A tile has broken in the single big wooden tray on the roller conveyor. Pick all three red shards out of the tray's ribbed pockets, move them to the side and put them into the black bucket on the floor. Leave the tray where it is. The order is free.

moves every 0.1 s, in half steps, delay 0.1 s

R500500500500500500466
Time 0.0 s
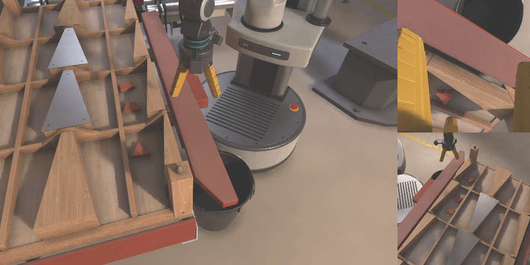C549 R501629409500600500588500453101e526519446

R481494517500494500500
R450484544500486500500
R429476561500482500500
R425476566500480500500
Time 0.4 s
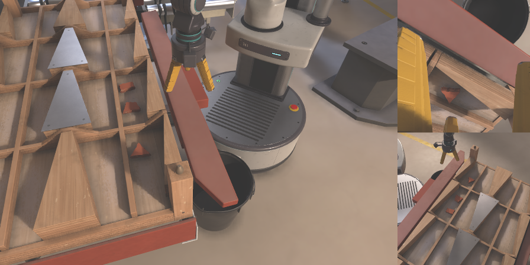C549 R492626416500600500592500460095e522517451

R425476566500478500500
R426476564500478500500
R426476564500480500500
R426478564500480500500
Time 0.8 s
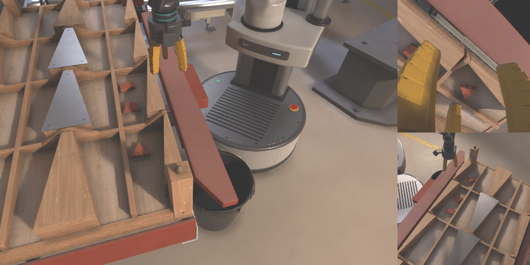C549 R476621430500600500597500475067e516516460

R428476565500478500500
R428476565500478500500
R426476564500480500500
R426478564500480500500
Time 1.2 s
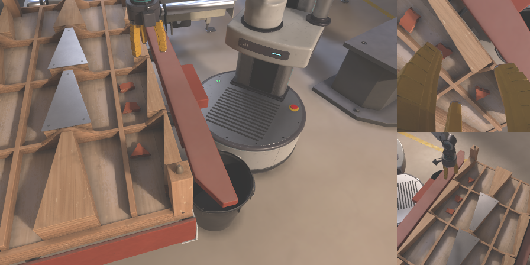C549 R461616444500600500600500491067e509517469

R426478562500478500500
R428478563500478500500
R428476565500480500500
R428476565500480500500
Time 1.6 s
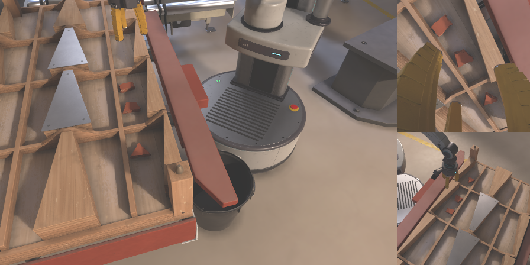C549 R445611458500600500600499507067e502521476

R445484547499484502500
R476494520
hold
hold
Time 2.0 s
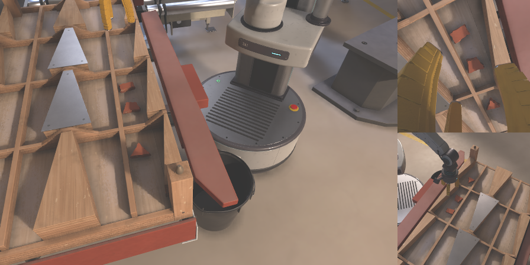C549 R438609465500600500599500514067e498524479

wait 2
R500500500
R500506500e498508499
R500518500e498520499
R500532500e498534499
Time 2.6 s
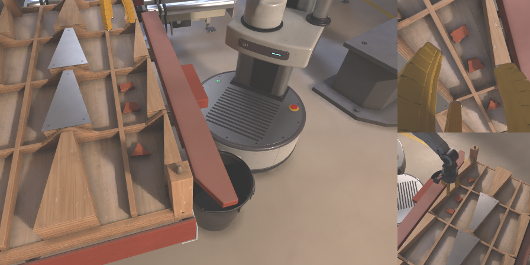C549 R438610464500600500599500514067e498525479

R500542500e498542499
R500550500e498546499
R501552498e498546499
R501550498e498546499
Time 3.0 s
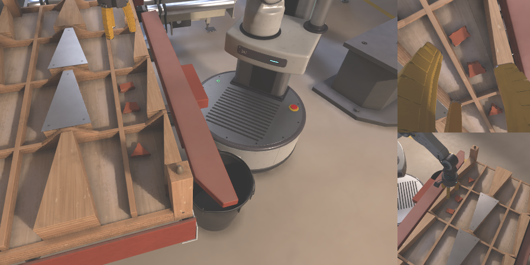C549 R438619465500600500599500514067e498535479

R500544500e500544500
R500542500e500544500
R500540500e500544500
R500544500e500544500
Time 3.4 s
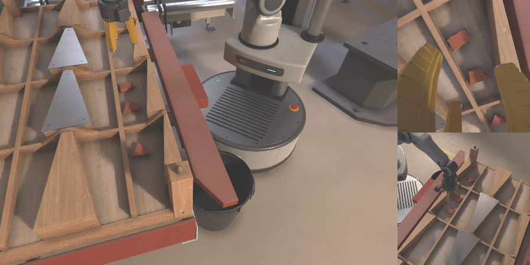C549 R438629464500600500599500514067e498544479

R500544500e500544500
R500544500e498544499
R501542498e500542500
R501540498e500542500
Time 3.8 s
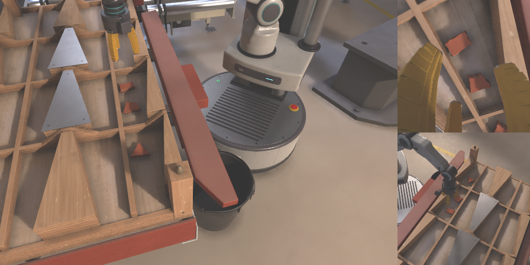C549 R438639465500600500599500514067e498554479

R500540500e500542500
R500540500e500542500
R500538500e500542500
R502530501e502538501
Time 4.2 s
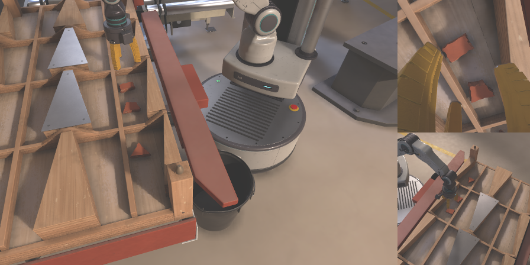C549 R438648464500600500599500514067e498563479

R500516500e502524501
hold
hold
hold
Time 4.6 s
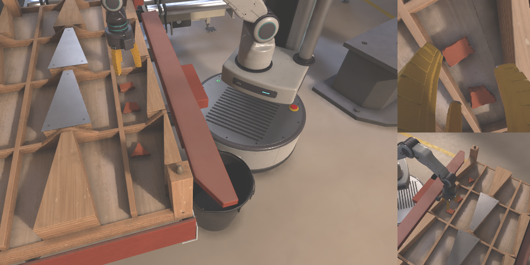C549 R438650464500600500599500514067e498566479

hold
hold
R499508502501492498500
R495516503501482498500
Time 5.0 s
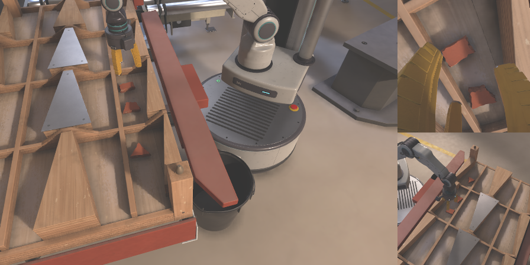C549 R438651465500600500599500516067e498566479

R493520502500480500500
R493524502500482500500
R498552501500488500500
R498580499
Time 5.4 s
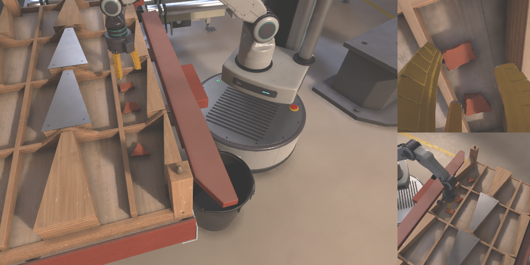C549 R436658465501600500596499528067e495570479

R501582498
R500566500
R500548500
R500534500
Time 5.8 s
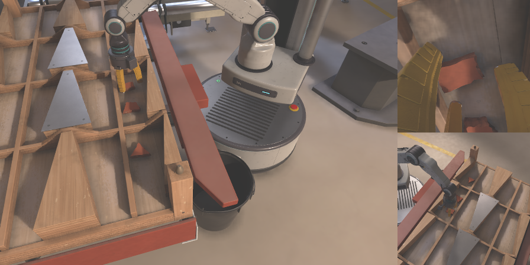C549 R436673465501600500596499529067e490576478

R501518498
hold
R500500500
hold
R500500500500500500460
R500502500500500500460
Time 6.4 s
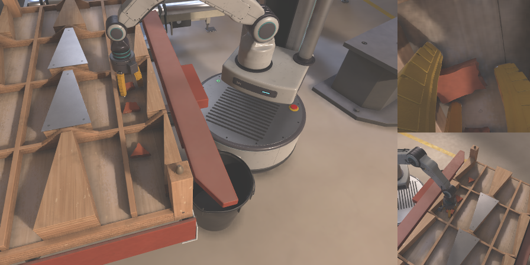C549 R436675465500600500596500528067e490577478

R500504500500500500460
hold
hold
R502504501500500500460
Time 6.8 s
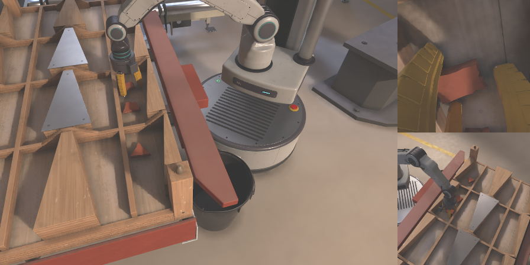C549 R436675465500600500596500528060e490577478

R504504499501500498460
R502506499501500498460
R501506498500500500490
R501506498500498500490
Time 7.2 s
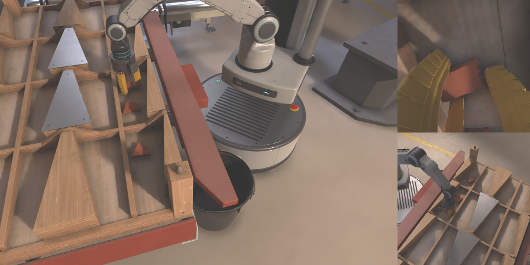C549 R436675465500600500596500528046e490577478

R501506498500498500490
R501506498500500500490
R501506498500500500490
R501506498501500498490
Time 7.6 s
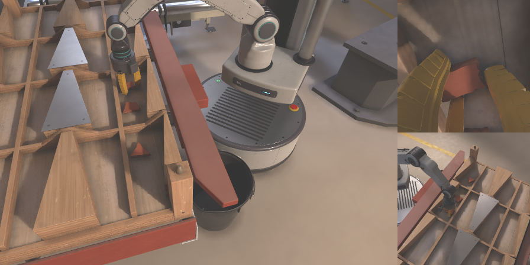C549 R436675465500600500596500529046e490577478

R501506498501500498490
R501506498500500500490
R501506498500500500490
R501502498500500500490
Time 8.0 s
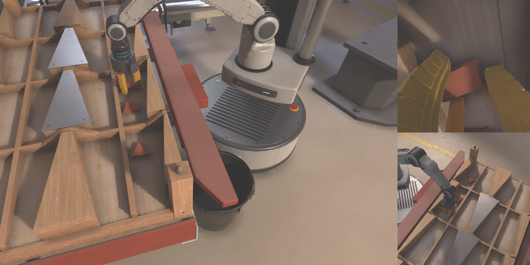C549 R436675465500600500596500528045e490577478

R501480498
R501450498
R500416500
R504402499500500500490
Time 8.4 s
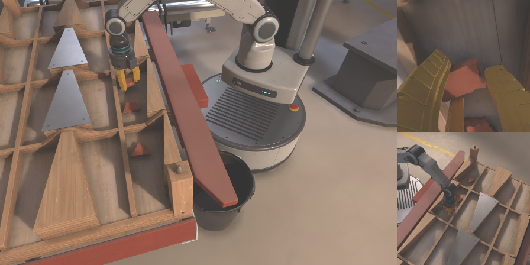C549 R437666465500600500596500528047e493572478

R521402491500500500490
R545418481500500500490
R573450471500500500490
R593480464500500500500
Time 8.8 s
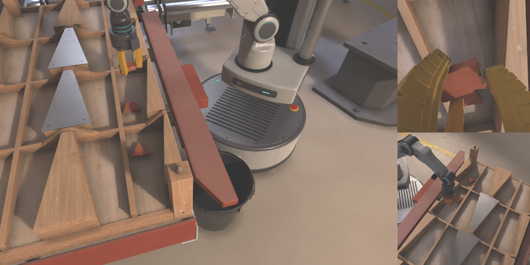C549 R445649461499600500596501528047e504560478

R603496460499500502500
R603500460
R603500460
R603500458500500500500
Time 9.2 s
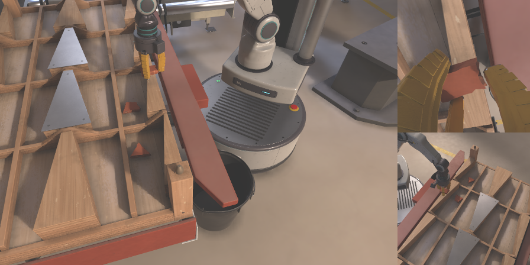C549 R467648453498600499596502528047e519550476

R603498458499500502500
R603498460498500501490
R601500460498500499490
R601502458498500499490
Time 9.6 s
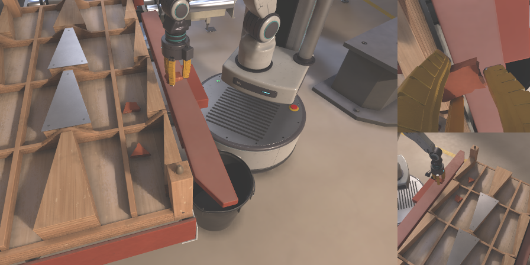C549 R490648445497600498596504528045e532544475

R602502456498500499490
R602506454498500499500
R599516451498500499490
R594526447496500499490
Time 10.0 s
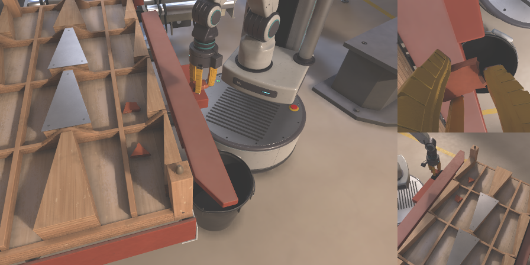C549 R511650435497600496596504528044e543541473

R587536441496500499490
R581548440496500499500
R570562437
R560572436496498499500
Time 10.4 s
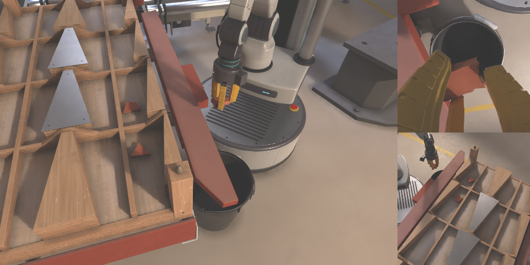C549 R528660423497600494596505528044e545545462

R546580434
R534586437496500499500
R522592438
R515596440
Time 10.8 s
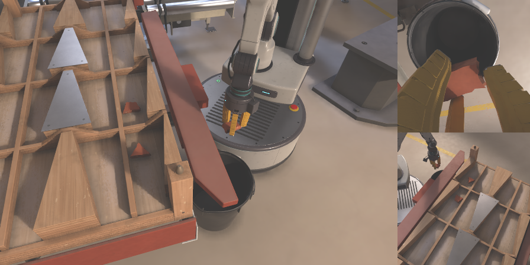C549 R535678410498600492596504529044e545557442

R510596443496500501500
R508596442
R506596441
R504590447498500499500
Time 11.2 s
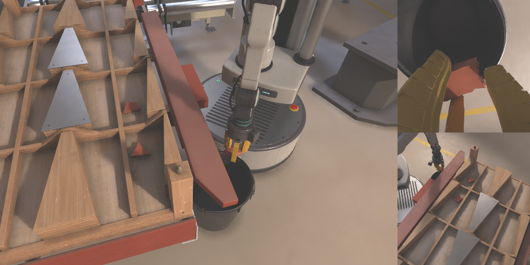C549 R538698398498600491596505529044e544575425

R503558468
hold
hold
hold
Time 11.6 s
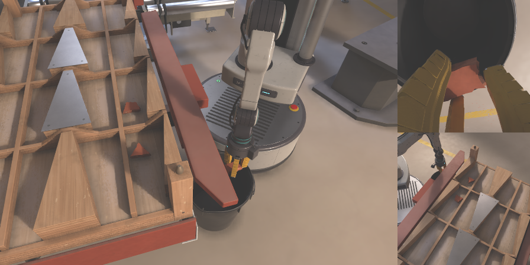C549 R538706394498599490596505528044e544582421

hold
hold
R498500499
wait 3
R492542500
R486584498498500501500
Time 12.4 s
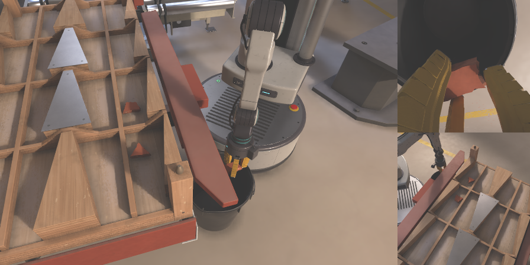C549 R537709394498599490596505529044e543585420

R484604498
R484602498
R484602498
R484602498
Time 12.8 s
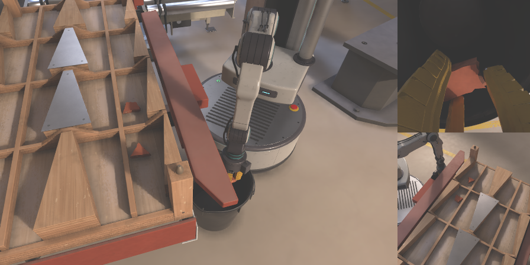C549 R534731393497599490596506528044e539606414

R484600498
R485600500
R485600500498500501500
R485602500
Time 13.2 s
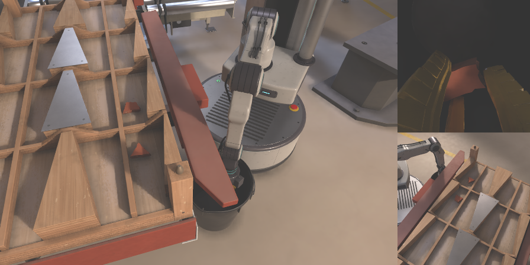C549 R531754393497599490596506528044e537628413

R486602498
R488600499
R487594501
R487586501
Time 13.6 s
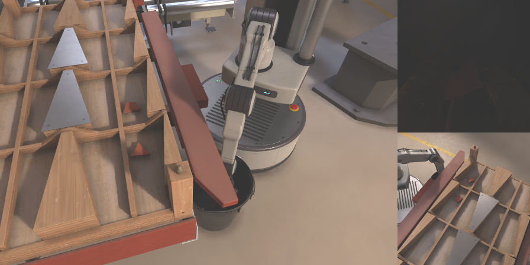C549 R528775393497599489596506528044e536651418

R490570499500500500500
R494554500
R496528499
hold
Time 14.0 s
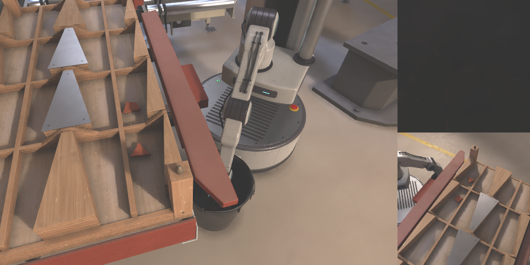C549 R527787393497599490596506528044e538666426

hold
hold
hold
R500500500
R500500500500500500528
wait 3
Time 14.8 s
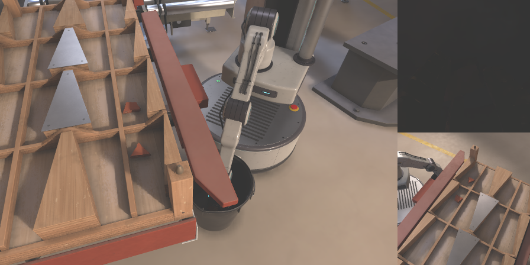C549 R527787393496599490596506528044e538666426

hold
hold
hold
hold
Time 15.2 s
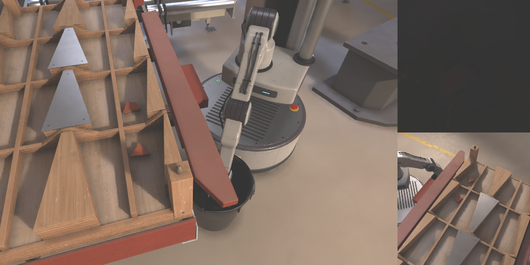C549 R527787393496599489596506528068e538666426

hold
hold
R504464501
R510426501
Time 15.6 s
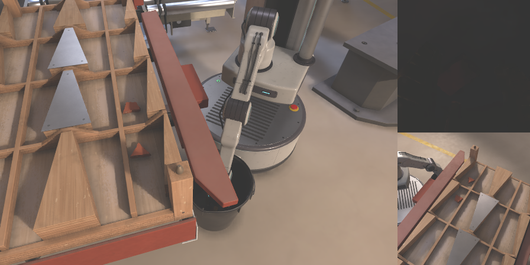C549 R527785393497599490596506528068e537663424

R511402497
R512400501500500500500
R512396501
R514394502
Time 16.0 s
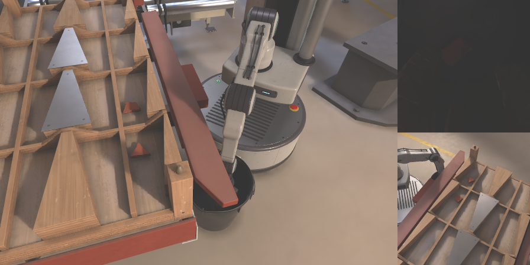C549 R530763393496599488596507528068e536638415

R514392502
R514392502
R513394504
R513394506
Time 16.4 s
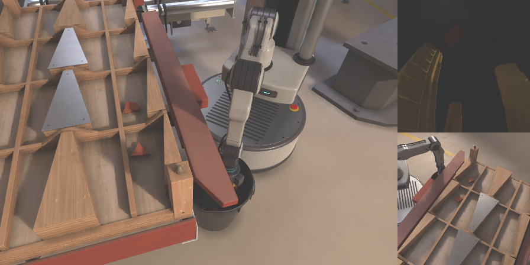C549 R532741393497599488596507528068e538615413

R513394506501500498500
R513394506
R512394508
R512394510
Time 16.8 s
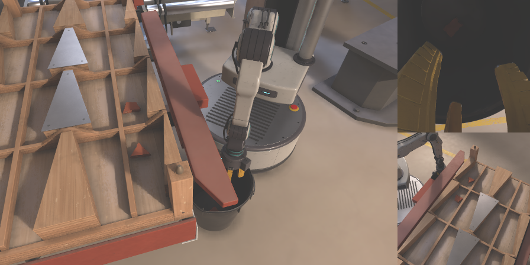C549 R535718395497599488596506528068e541593417

R508396515
R504396522502500499500
R498398529
R495400534502498499500
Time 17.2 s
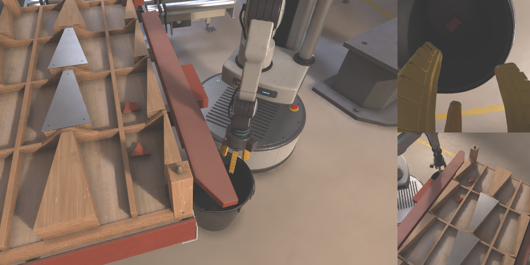C549 R536696399497599489596506528068e543572428

R492402537
R492402537502498499500
R486402536504498499500
R478402533
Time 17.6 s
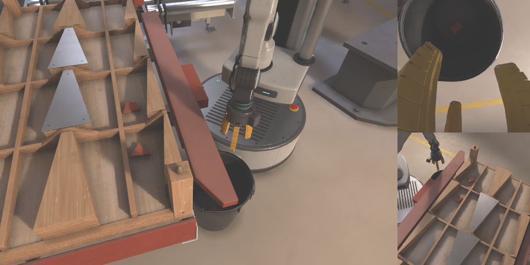C549 R535674407497599490595506530068e545555444

R462406525504498501500
R444414515504496501500
R427428502506494500500
R413444490506492500500
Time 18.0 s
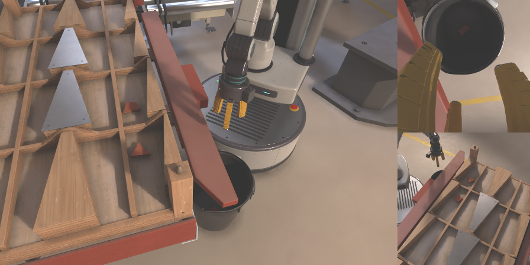C549 R524656411497600493594506533068e544547457

R402462479504492499500
R397478473504492499500
R397490469504494499500
R396498464502494499500
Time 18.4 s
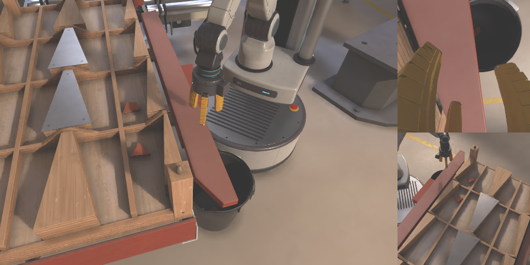C549 R503650405498600496592504538068e534552454

R399502461502492499500
R401504462502492499500
R403506462502492499500
R405506463502494499500
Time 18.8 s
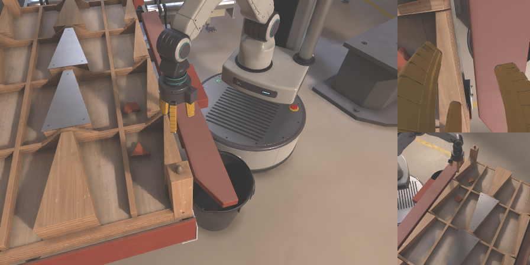C549 R482650397499600499590501543068e521564446

R416504468500494500500
R431502472500494500500
R442500476
R448502479500498500500
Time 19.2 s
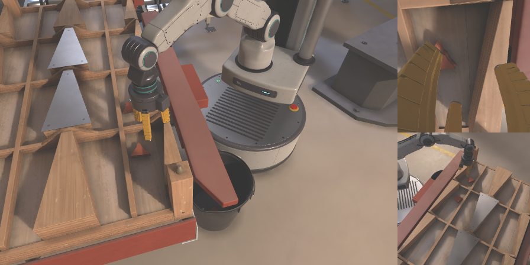C549 R466651391500600501588499547068e510580439

R463502485500498500500
R483502493
hold
hold
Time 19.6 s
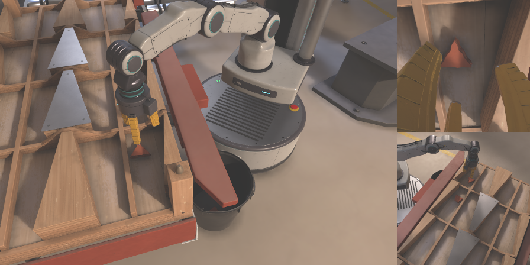C549 R462652389501600501588499548068e507589437

hold
hold
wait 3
R502532499
R502566499
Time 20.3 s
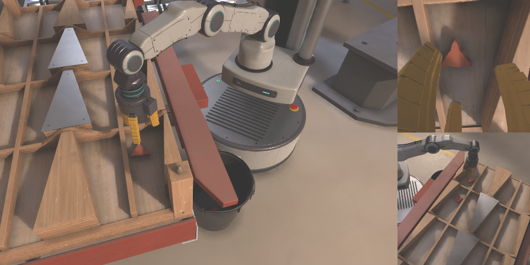C549 R461652389500600500588500548068e507589437

R502580499
R500572500
R500558500
R500544500
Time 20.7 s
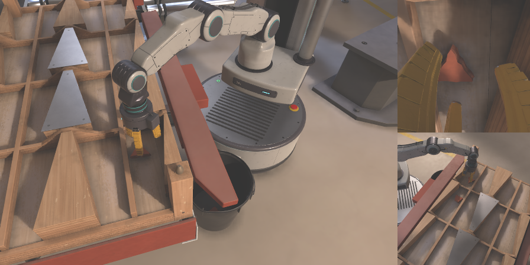C549 R462668389501600501588499548068e506593436

R500532500
R500524500
R500514500
hold
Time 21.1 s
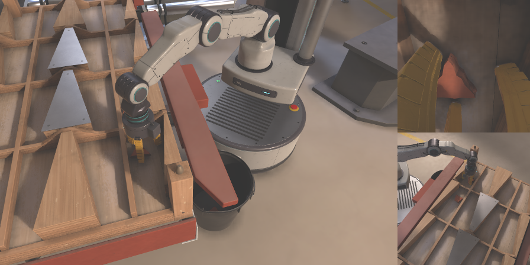C549 R462675389501600501588499548068e505596435

hold
hold
R500500500500500500460
R500504500500500500460
R502504501500500500460
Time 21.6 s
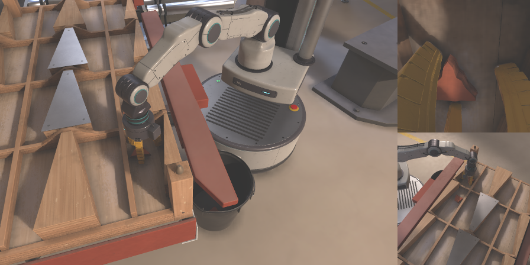C549 R462675389500600501588499548067e505596435

R501502502500500500460
R501500502500500500460
R499500502500500500460
R499500502500500500460
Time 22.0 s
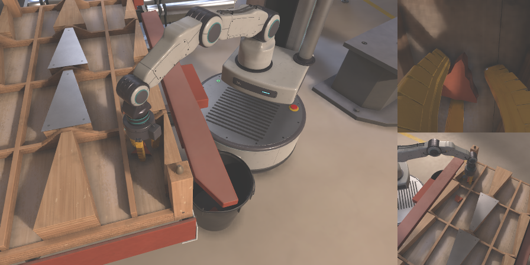C549 R462675389500600500588500548045e505595435

R499502502500500500460
R499502502500500500460
R499504502500500500460
hold
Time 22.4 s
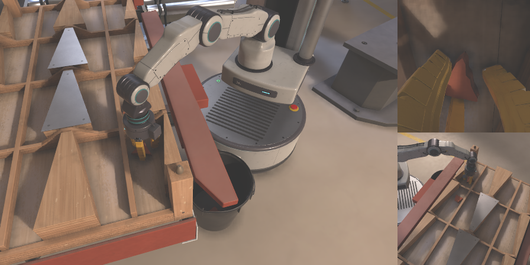C549 R462675389500600500588500548043e505595435

hold
hold
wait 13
R500478500
R500448500
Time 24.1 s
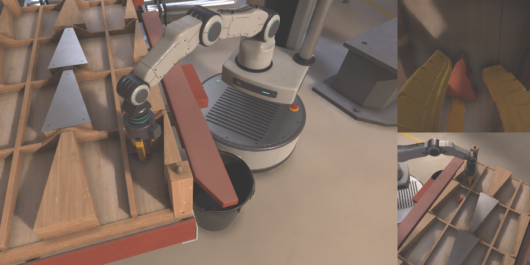C549 R462675389500600500588500548043e505594436

R500416500
R504402501
R522404504
R544418506
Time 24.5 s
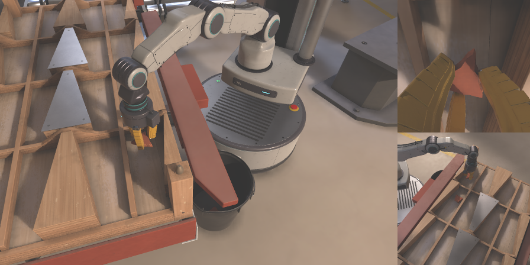C549 R463657389500600500588500548033e508585438

R566450508500500500500
R582478513498500501500
R594496514
R600498516498500501500
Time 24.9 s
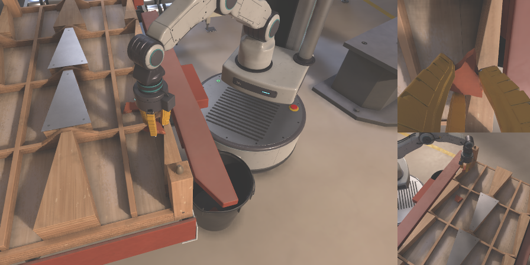C549 R478648391499600499588502548033e520568442

R604500515498500501500
R604498515498500501500
R604498515498500499500
R604498515498500499500
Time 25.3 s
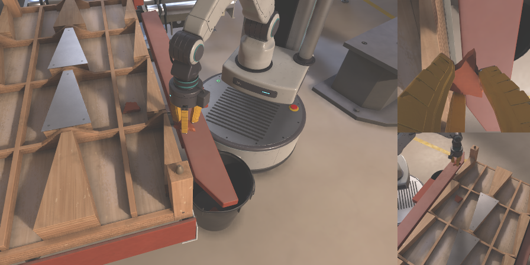C549 R500648394498600496588504548033e533556448

R604500515498500499500
R604502515498500499500
R603510512496498499500
R599524511
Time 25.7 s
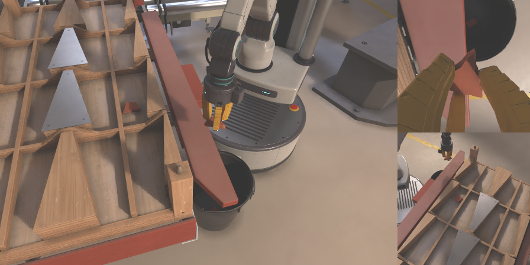C549 R522648397498600494588505548033e545550452

R587546510496500499500
R571568507
R547588503498500499500
R523598500498500499500
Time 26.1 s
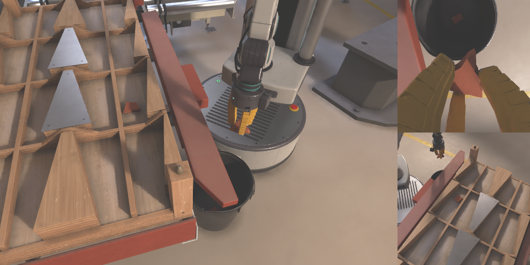C549 R539660398498600492588506548033e550552447

R505602497
R493604496
R488604497
R487602496498500501500
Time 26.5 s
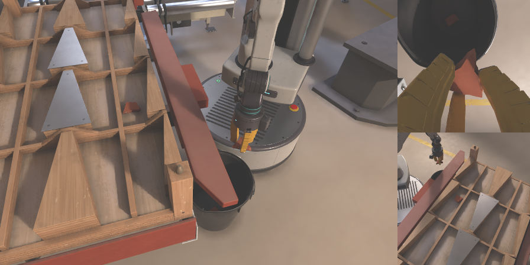C549 R540682398498600492588506548033e547565432

R487602496
R488600497
R492570498
R494528498
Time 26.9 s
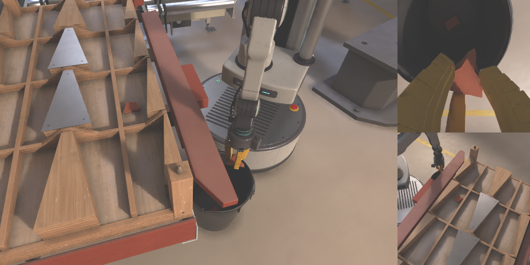C549 R538704397498600491588506548033e543581422

hold
R499498502
R499500502
R496528499
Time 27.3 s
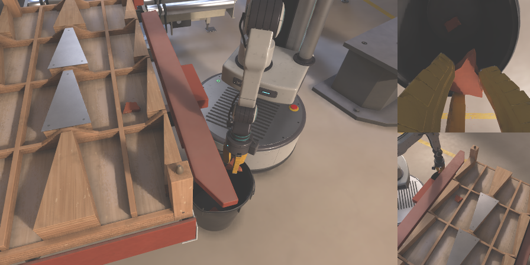C549 R537706397498599490588507548033e543581422

R491568495
R490596493
R488600492
R487598494498500501500
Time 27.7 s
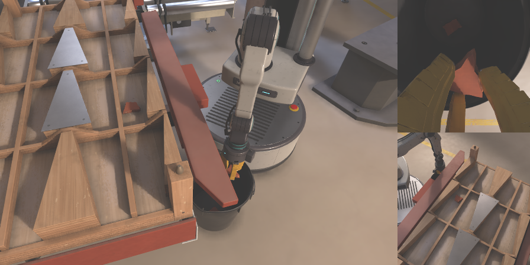C549 R536721396498600491588506548033e540598415

R487596494
R489598495
R489598495
R487598494500500500500
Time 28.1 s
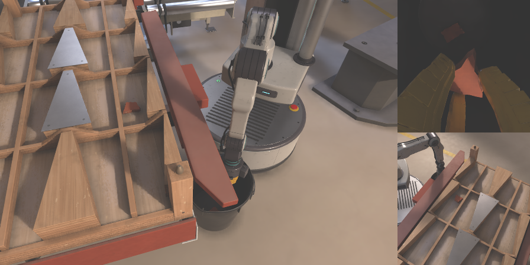C549 R533742394497600491588507548033e538619412

R487596496
R488596499502500499500
R488596499504500499500
R488592497
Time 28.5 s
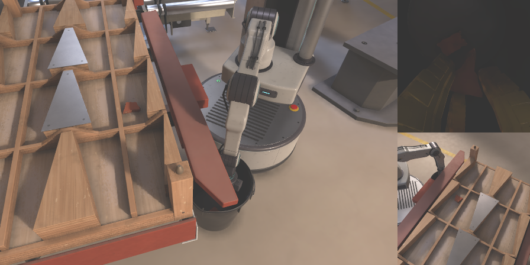C549 R531764394498600493588505548033e537642415

R490586497502500499500
R490572497502500499500
R492556500
R494534498500500500500
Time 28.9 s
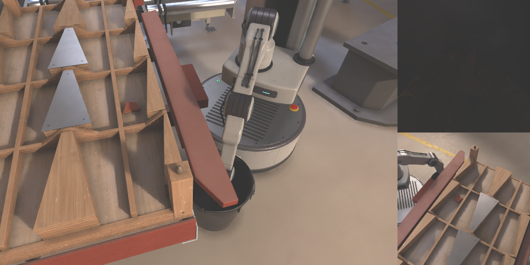C549 R528781393499600496588503548033e537661423

hold
hold
R500498500500500500538
hold
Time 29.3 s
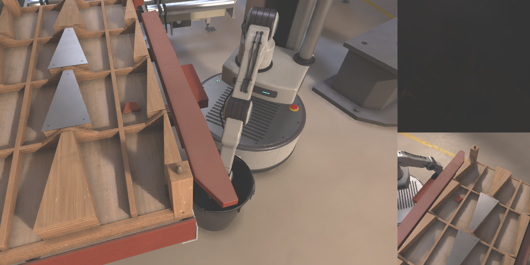C549 R528784393499600496588503548033e538664424

hold
hold
hold
hold
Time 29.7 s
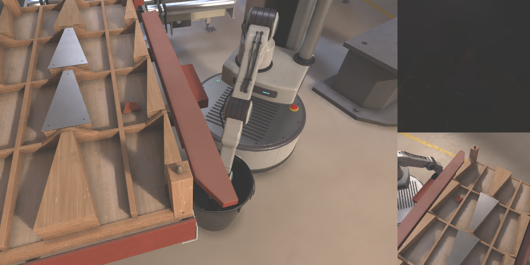C549 R528784393499600496588503548048e538664424

hold
hold
hold
hold
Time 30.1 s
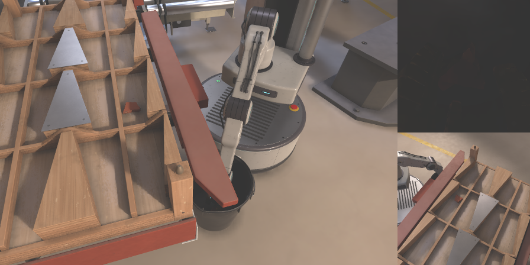C549 R528784393499600496588503548066e538664424

R504466499498500501500
R508430500496500501500
R511408499496500501500
R513402504496500501500
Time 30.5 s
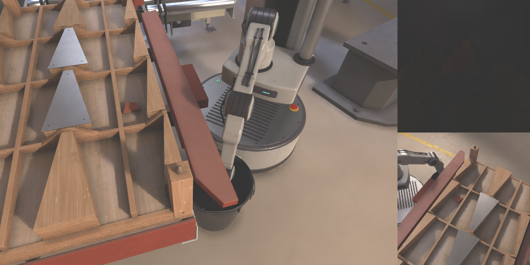C549 R529772393498600493588505548066e537648417

R513394504496500501500
R513392504
R512392503498500499500
R512392503
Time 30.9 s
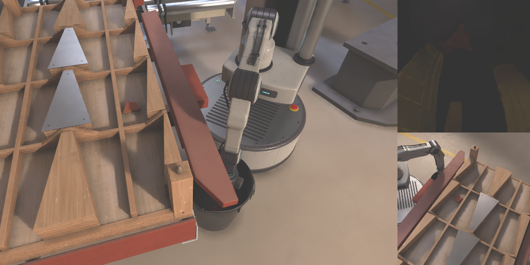C549 R532749394497599490588507548066e537623413

R513392506
R513392506
R513392506
R513392504
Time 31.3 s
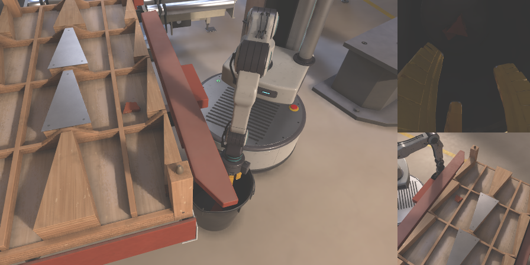C549 R535726395497599489588507548066e540600415

R512392508
R509392511
R506392516
R505394520
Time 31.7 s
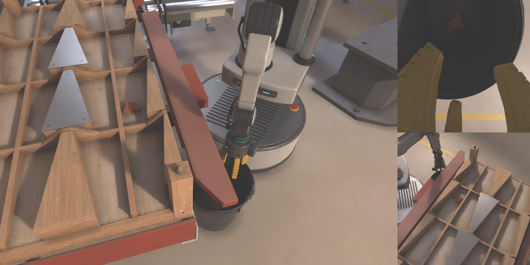C549 R537702398497599490588507548066e543578423

R502394523502502499500
R499394527
R496396530
R494396529502502499500
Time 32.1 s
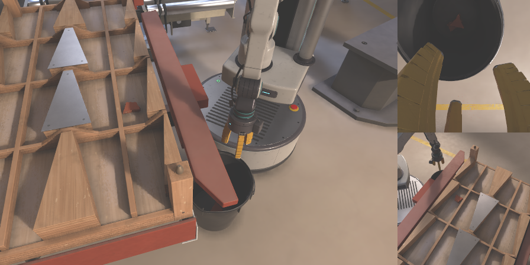C549 R537680403497599490588507547066e546560438

R485398531
R469404535504502499500
R450414536504504499500
R431428537504506499500
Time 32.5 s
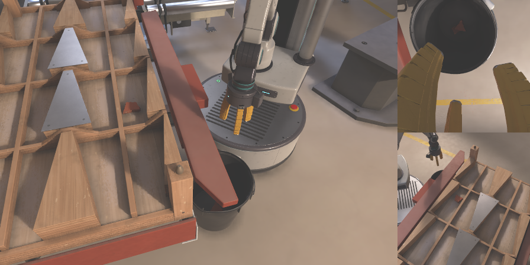C549 R532659411497600492589506545066e547547456

R415444536504506499500
R402462537504506499500
R395476535504506499500
R391488532504506499500
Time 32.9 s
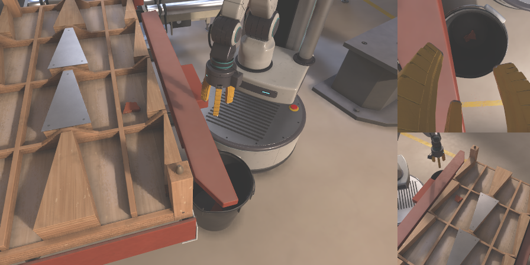C549 R513650418497600495591505541066e541545464

R390496529502506499500
R388502529502506499500
R387506531502506499500
R388506529502506499500
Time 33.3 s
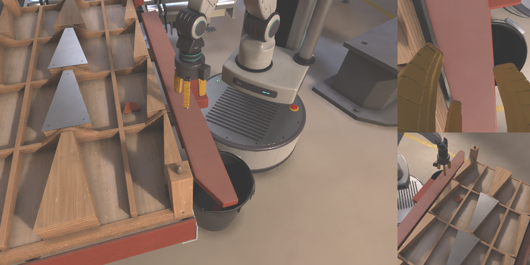C549 R490649425498600498593503537066e529549464

R388506529502506499500
R390506529500506500500
R390506529500506500500
R391506527501506498500
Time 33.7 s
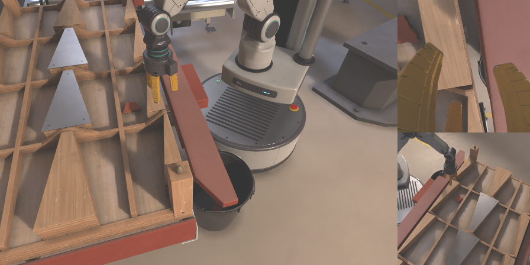C549 R467650431499600499594502533066e516556464

R392506528501506498500
R392506528501508498500
R414504524
R455504512500502500500
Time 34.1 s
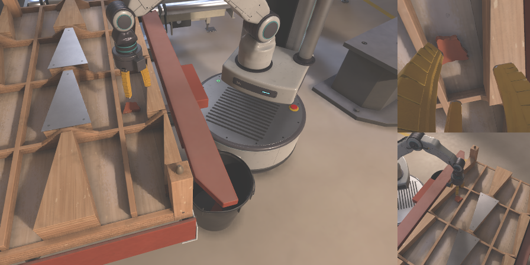C549 R446651437501600500596499529066e501568465

R489500503
hold
hold
R501524498
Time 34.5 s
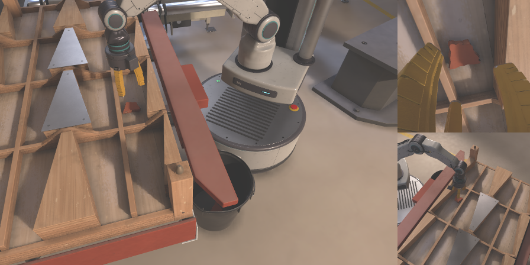C549 R444651437501600500596499529066e500569465

R499550498
R498562499
R498558499
R500554500
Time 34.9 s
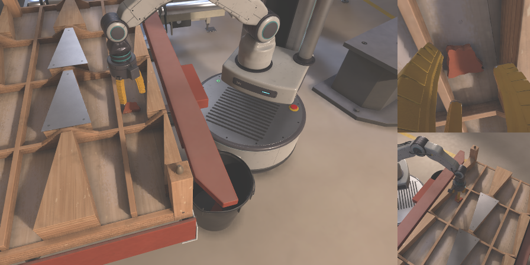C549 R444663437501600500596499529066e497573464

R498548499
R498540499
R500534500
R500528500
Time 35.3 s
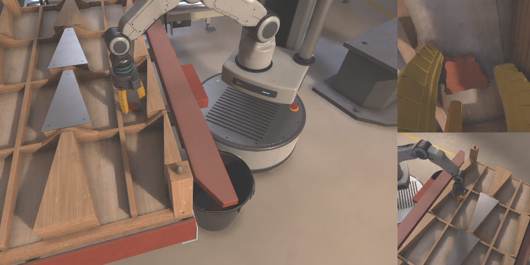C549 R444672437501600500596499529066e495578462

R500522500
R500512500
R500504500
hold
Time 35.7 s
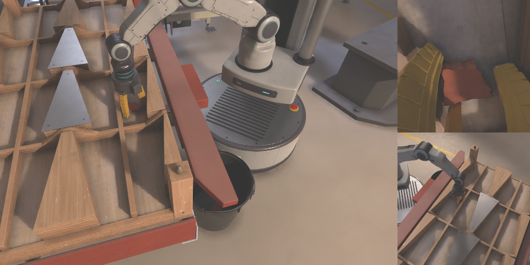C549 R444675437500600500596499529066e494579462

hold
R500498506500490500493
R503498513500478500500
R503500519500468500500
R504500522500464500500
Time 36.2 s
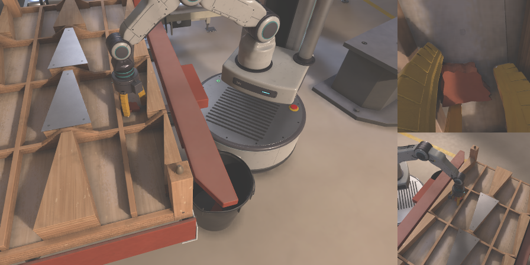C549 R444675439500600500592500539064e494578463

R504500522500462500500
R503500519500464500500
R503500513500478500500
hold
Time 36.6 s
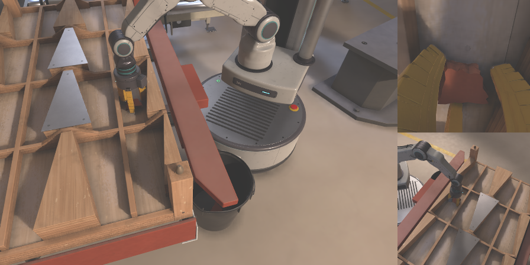C549 R445675443500600500579500562060e495576465

hold
hold
R500502500500500500460
R500504500500500500460
R500504500500500500460
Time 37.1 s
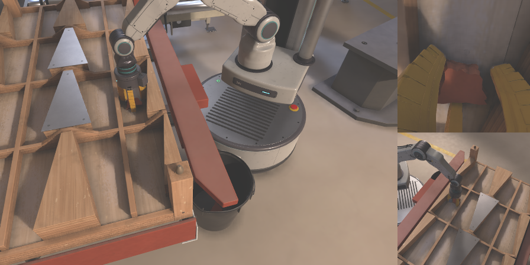C549 R445675443500600500578500563060e494576465

hold
R500502500500500500460
R500502500500500500460
R502504501501500498460
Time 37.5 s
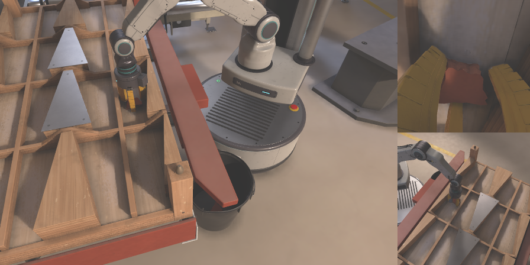C549 R445675443500600500578500563055e495576465

R502506501501500498460
R501506502501500498460
R501506502501502498460
R501506502501502498490
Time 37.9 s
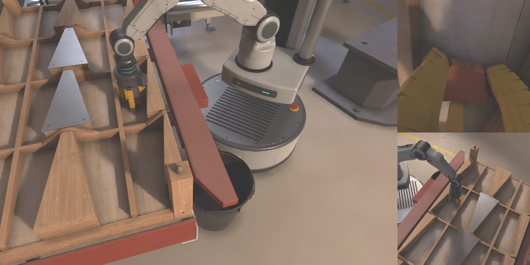C549 R445675443500600500578500563050e494576465

R502506501500500500490
R502506501500500500490
hold
R502492501
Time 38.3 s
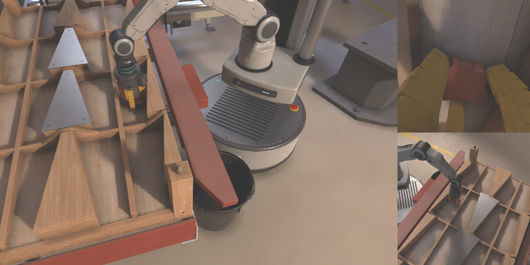C549 R445675443500600500578500562049e494576465

R502466501
R500432500
R500406500
R513400499
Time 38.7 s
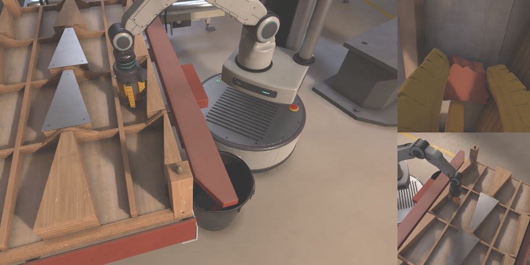C549 R445665443500600500578500562049e498570467

R536408498
R564434495500500500500
R590466492499500502500
R607490490
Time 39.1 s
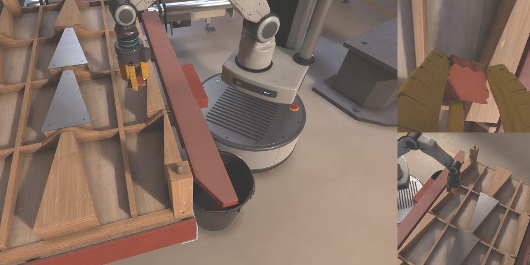C549 R454649443499600500578501562049e511557469

R610498492499500502500
R610500492
R610500492500500500500
R610500492500500500500
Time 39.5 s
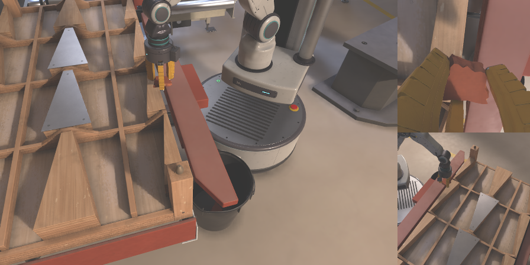C549 R478648441498600499578503562049e526547471

R608498491498500501500
R609500489
R610504487498500499500
R607512480498500499500
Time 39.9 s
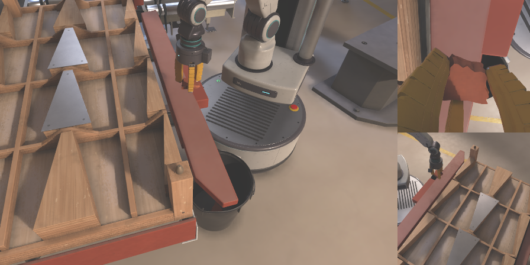C549 R502648439497600497578505562049e540542475

R605520473498500499500
R599532466496500499500
R592546459
R579560449496500499500
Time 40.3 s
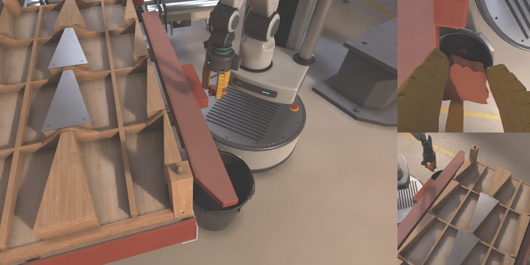C549 R523654433497600494578506562049e547541471

R564572443
R548582439496500499500
R533588434
R519590433
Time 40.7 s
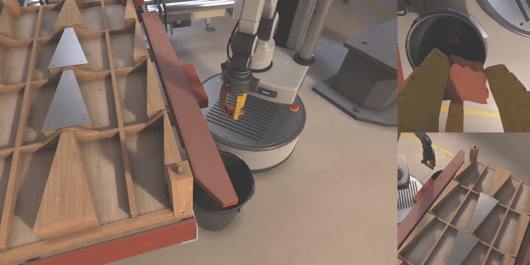C549 R535670422497600493578507562049e546550451

R510592434498500499500
R504592435496498501500
R502592434
R499594435
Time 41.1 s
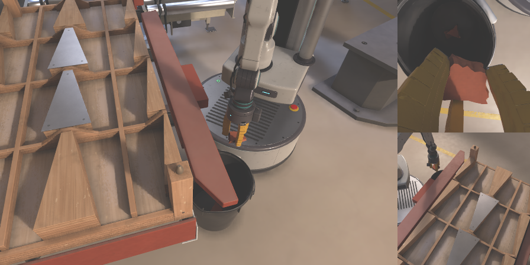C549 R537689408498600491578507562049e544567431

R499594435498500499500
R501572451
R501534475
hold
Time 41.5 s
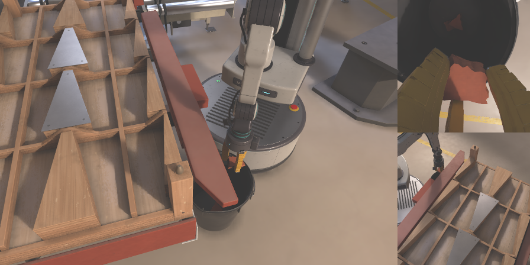C549 R538706397498600491578507562049e543582422

R498500499
R498500499498500499500
hold
hold
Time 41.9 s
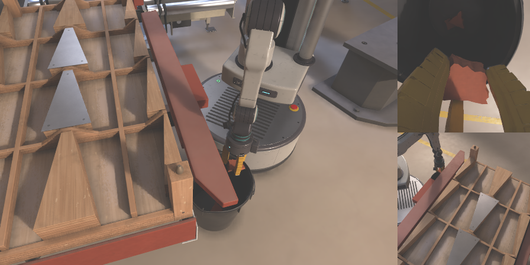C549 R538706397498599490578508562049e543582422

R494544498
R488590497500500500500
R485612496
R485608494
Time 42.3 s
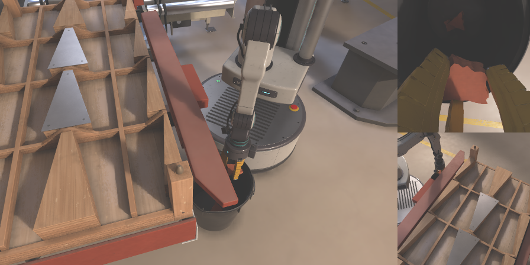C549 R536718396498599490578508562049e541596416

R485608494
R485608494
R487608496
R487608496
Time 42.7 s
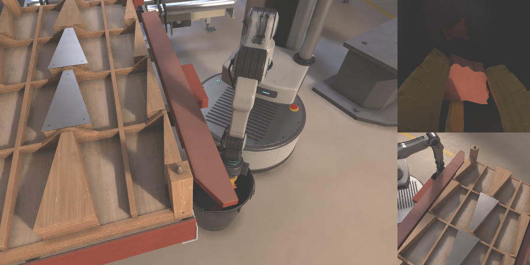C549 R533742395497600490578508562049e538619413

R487608496500500500500
R487606496502500499500
R487602496502500499500
R488594497502500499500
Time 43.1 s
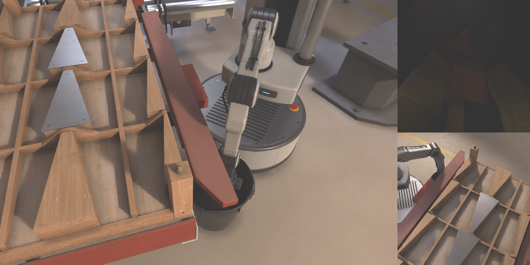C549 R530766394498600492578507562049e536644416

R490576497
R492556498500500500500
R496530499
R498510499
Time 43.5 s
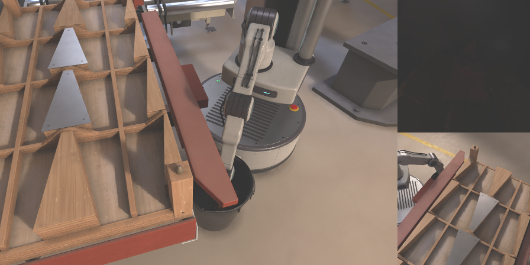C549 R528781394498600494578505562049e537659421

hold
hold
R500498500500500500530
hold
hold
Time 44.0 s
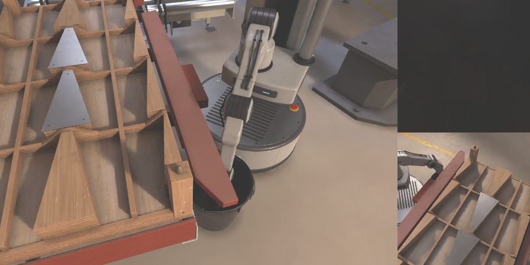C549 R528781393498600494578506562049e537659422

hold
hold
hold
hold
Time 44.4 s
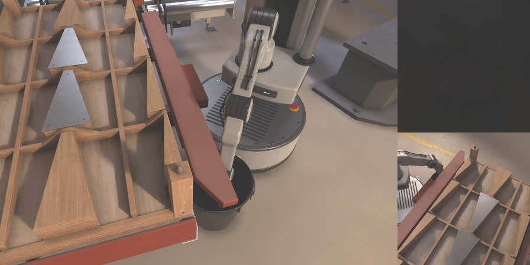C549 R528781393498600494578506562071e537659422

hold
hold
hold
R506460502
R510418503498500501500
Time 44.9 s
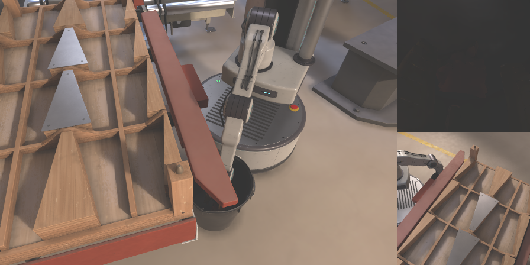C549 R528781394498600494578505562078e537655420

R510398501496500501500
R511402505496500501500
R512402503
R513402506498500499500
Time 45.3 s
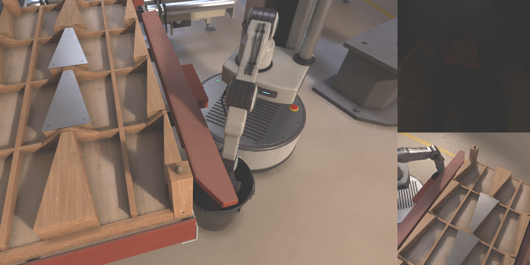C549 R531760394497599490578509562078e537631413

R513402506
R513402506
R513402506
R513402506
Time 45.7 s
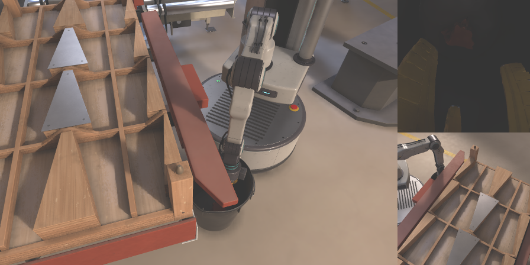C549 R533739395497599489578509562078e538610413

R513402506
R513402506
R513402506
R511402505
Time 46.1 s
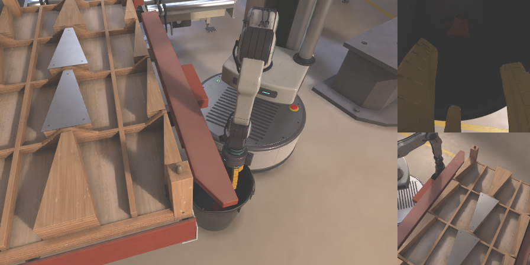C549 R536718396497599489578509562078e542590418

R511404505
R511410505
R507444504
R502480501
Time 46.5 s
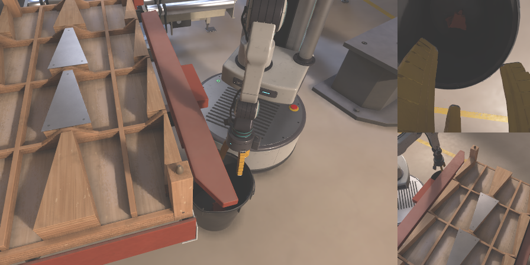C549 R539698397497599489578509562078e545574426

hold
hold
hold
hold
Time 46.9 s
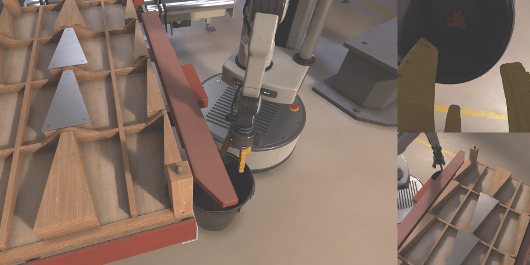C549 R539697397498599490578508562078e545574426

hold
hold
hold
hold
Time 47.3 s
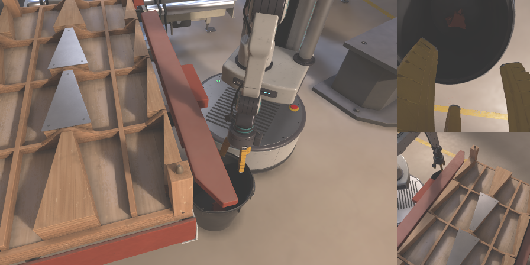C549 R539697397498599490578508562078e545574426

hold
hold
hold
hold
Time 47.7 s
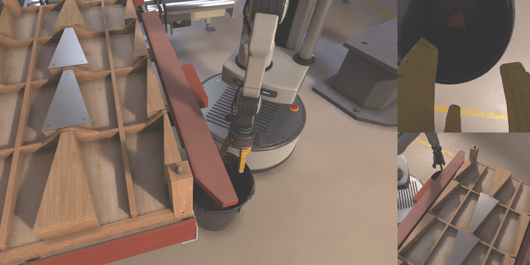C549 R539697397498599490578508562078e545574426

done
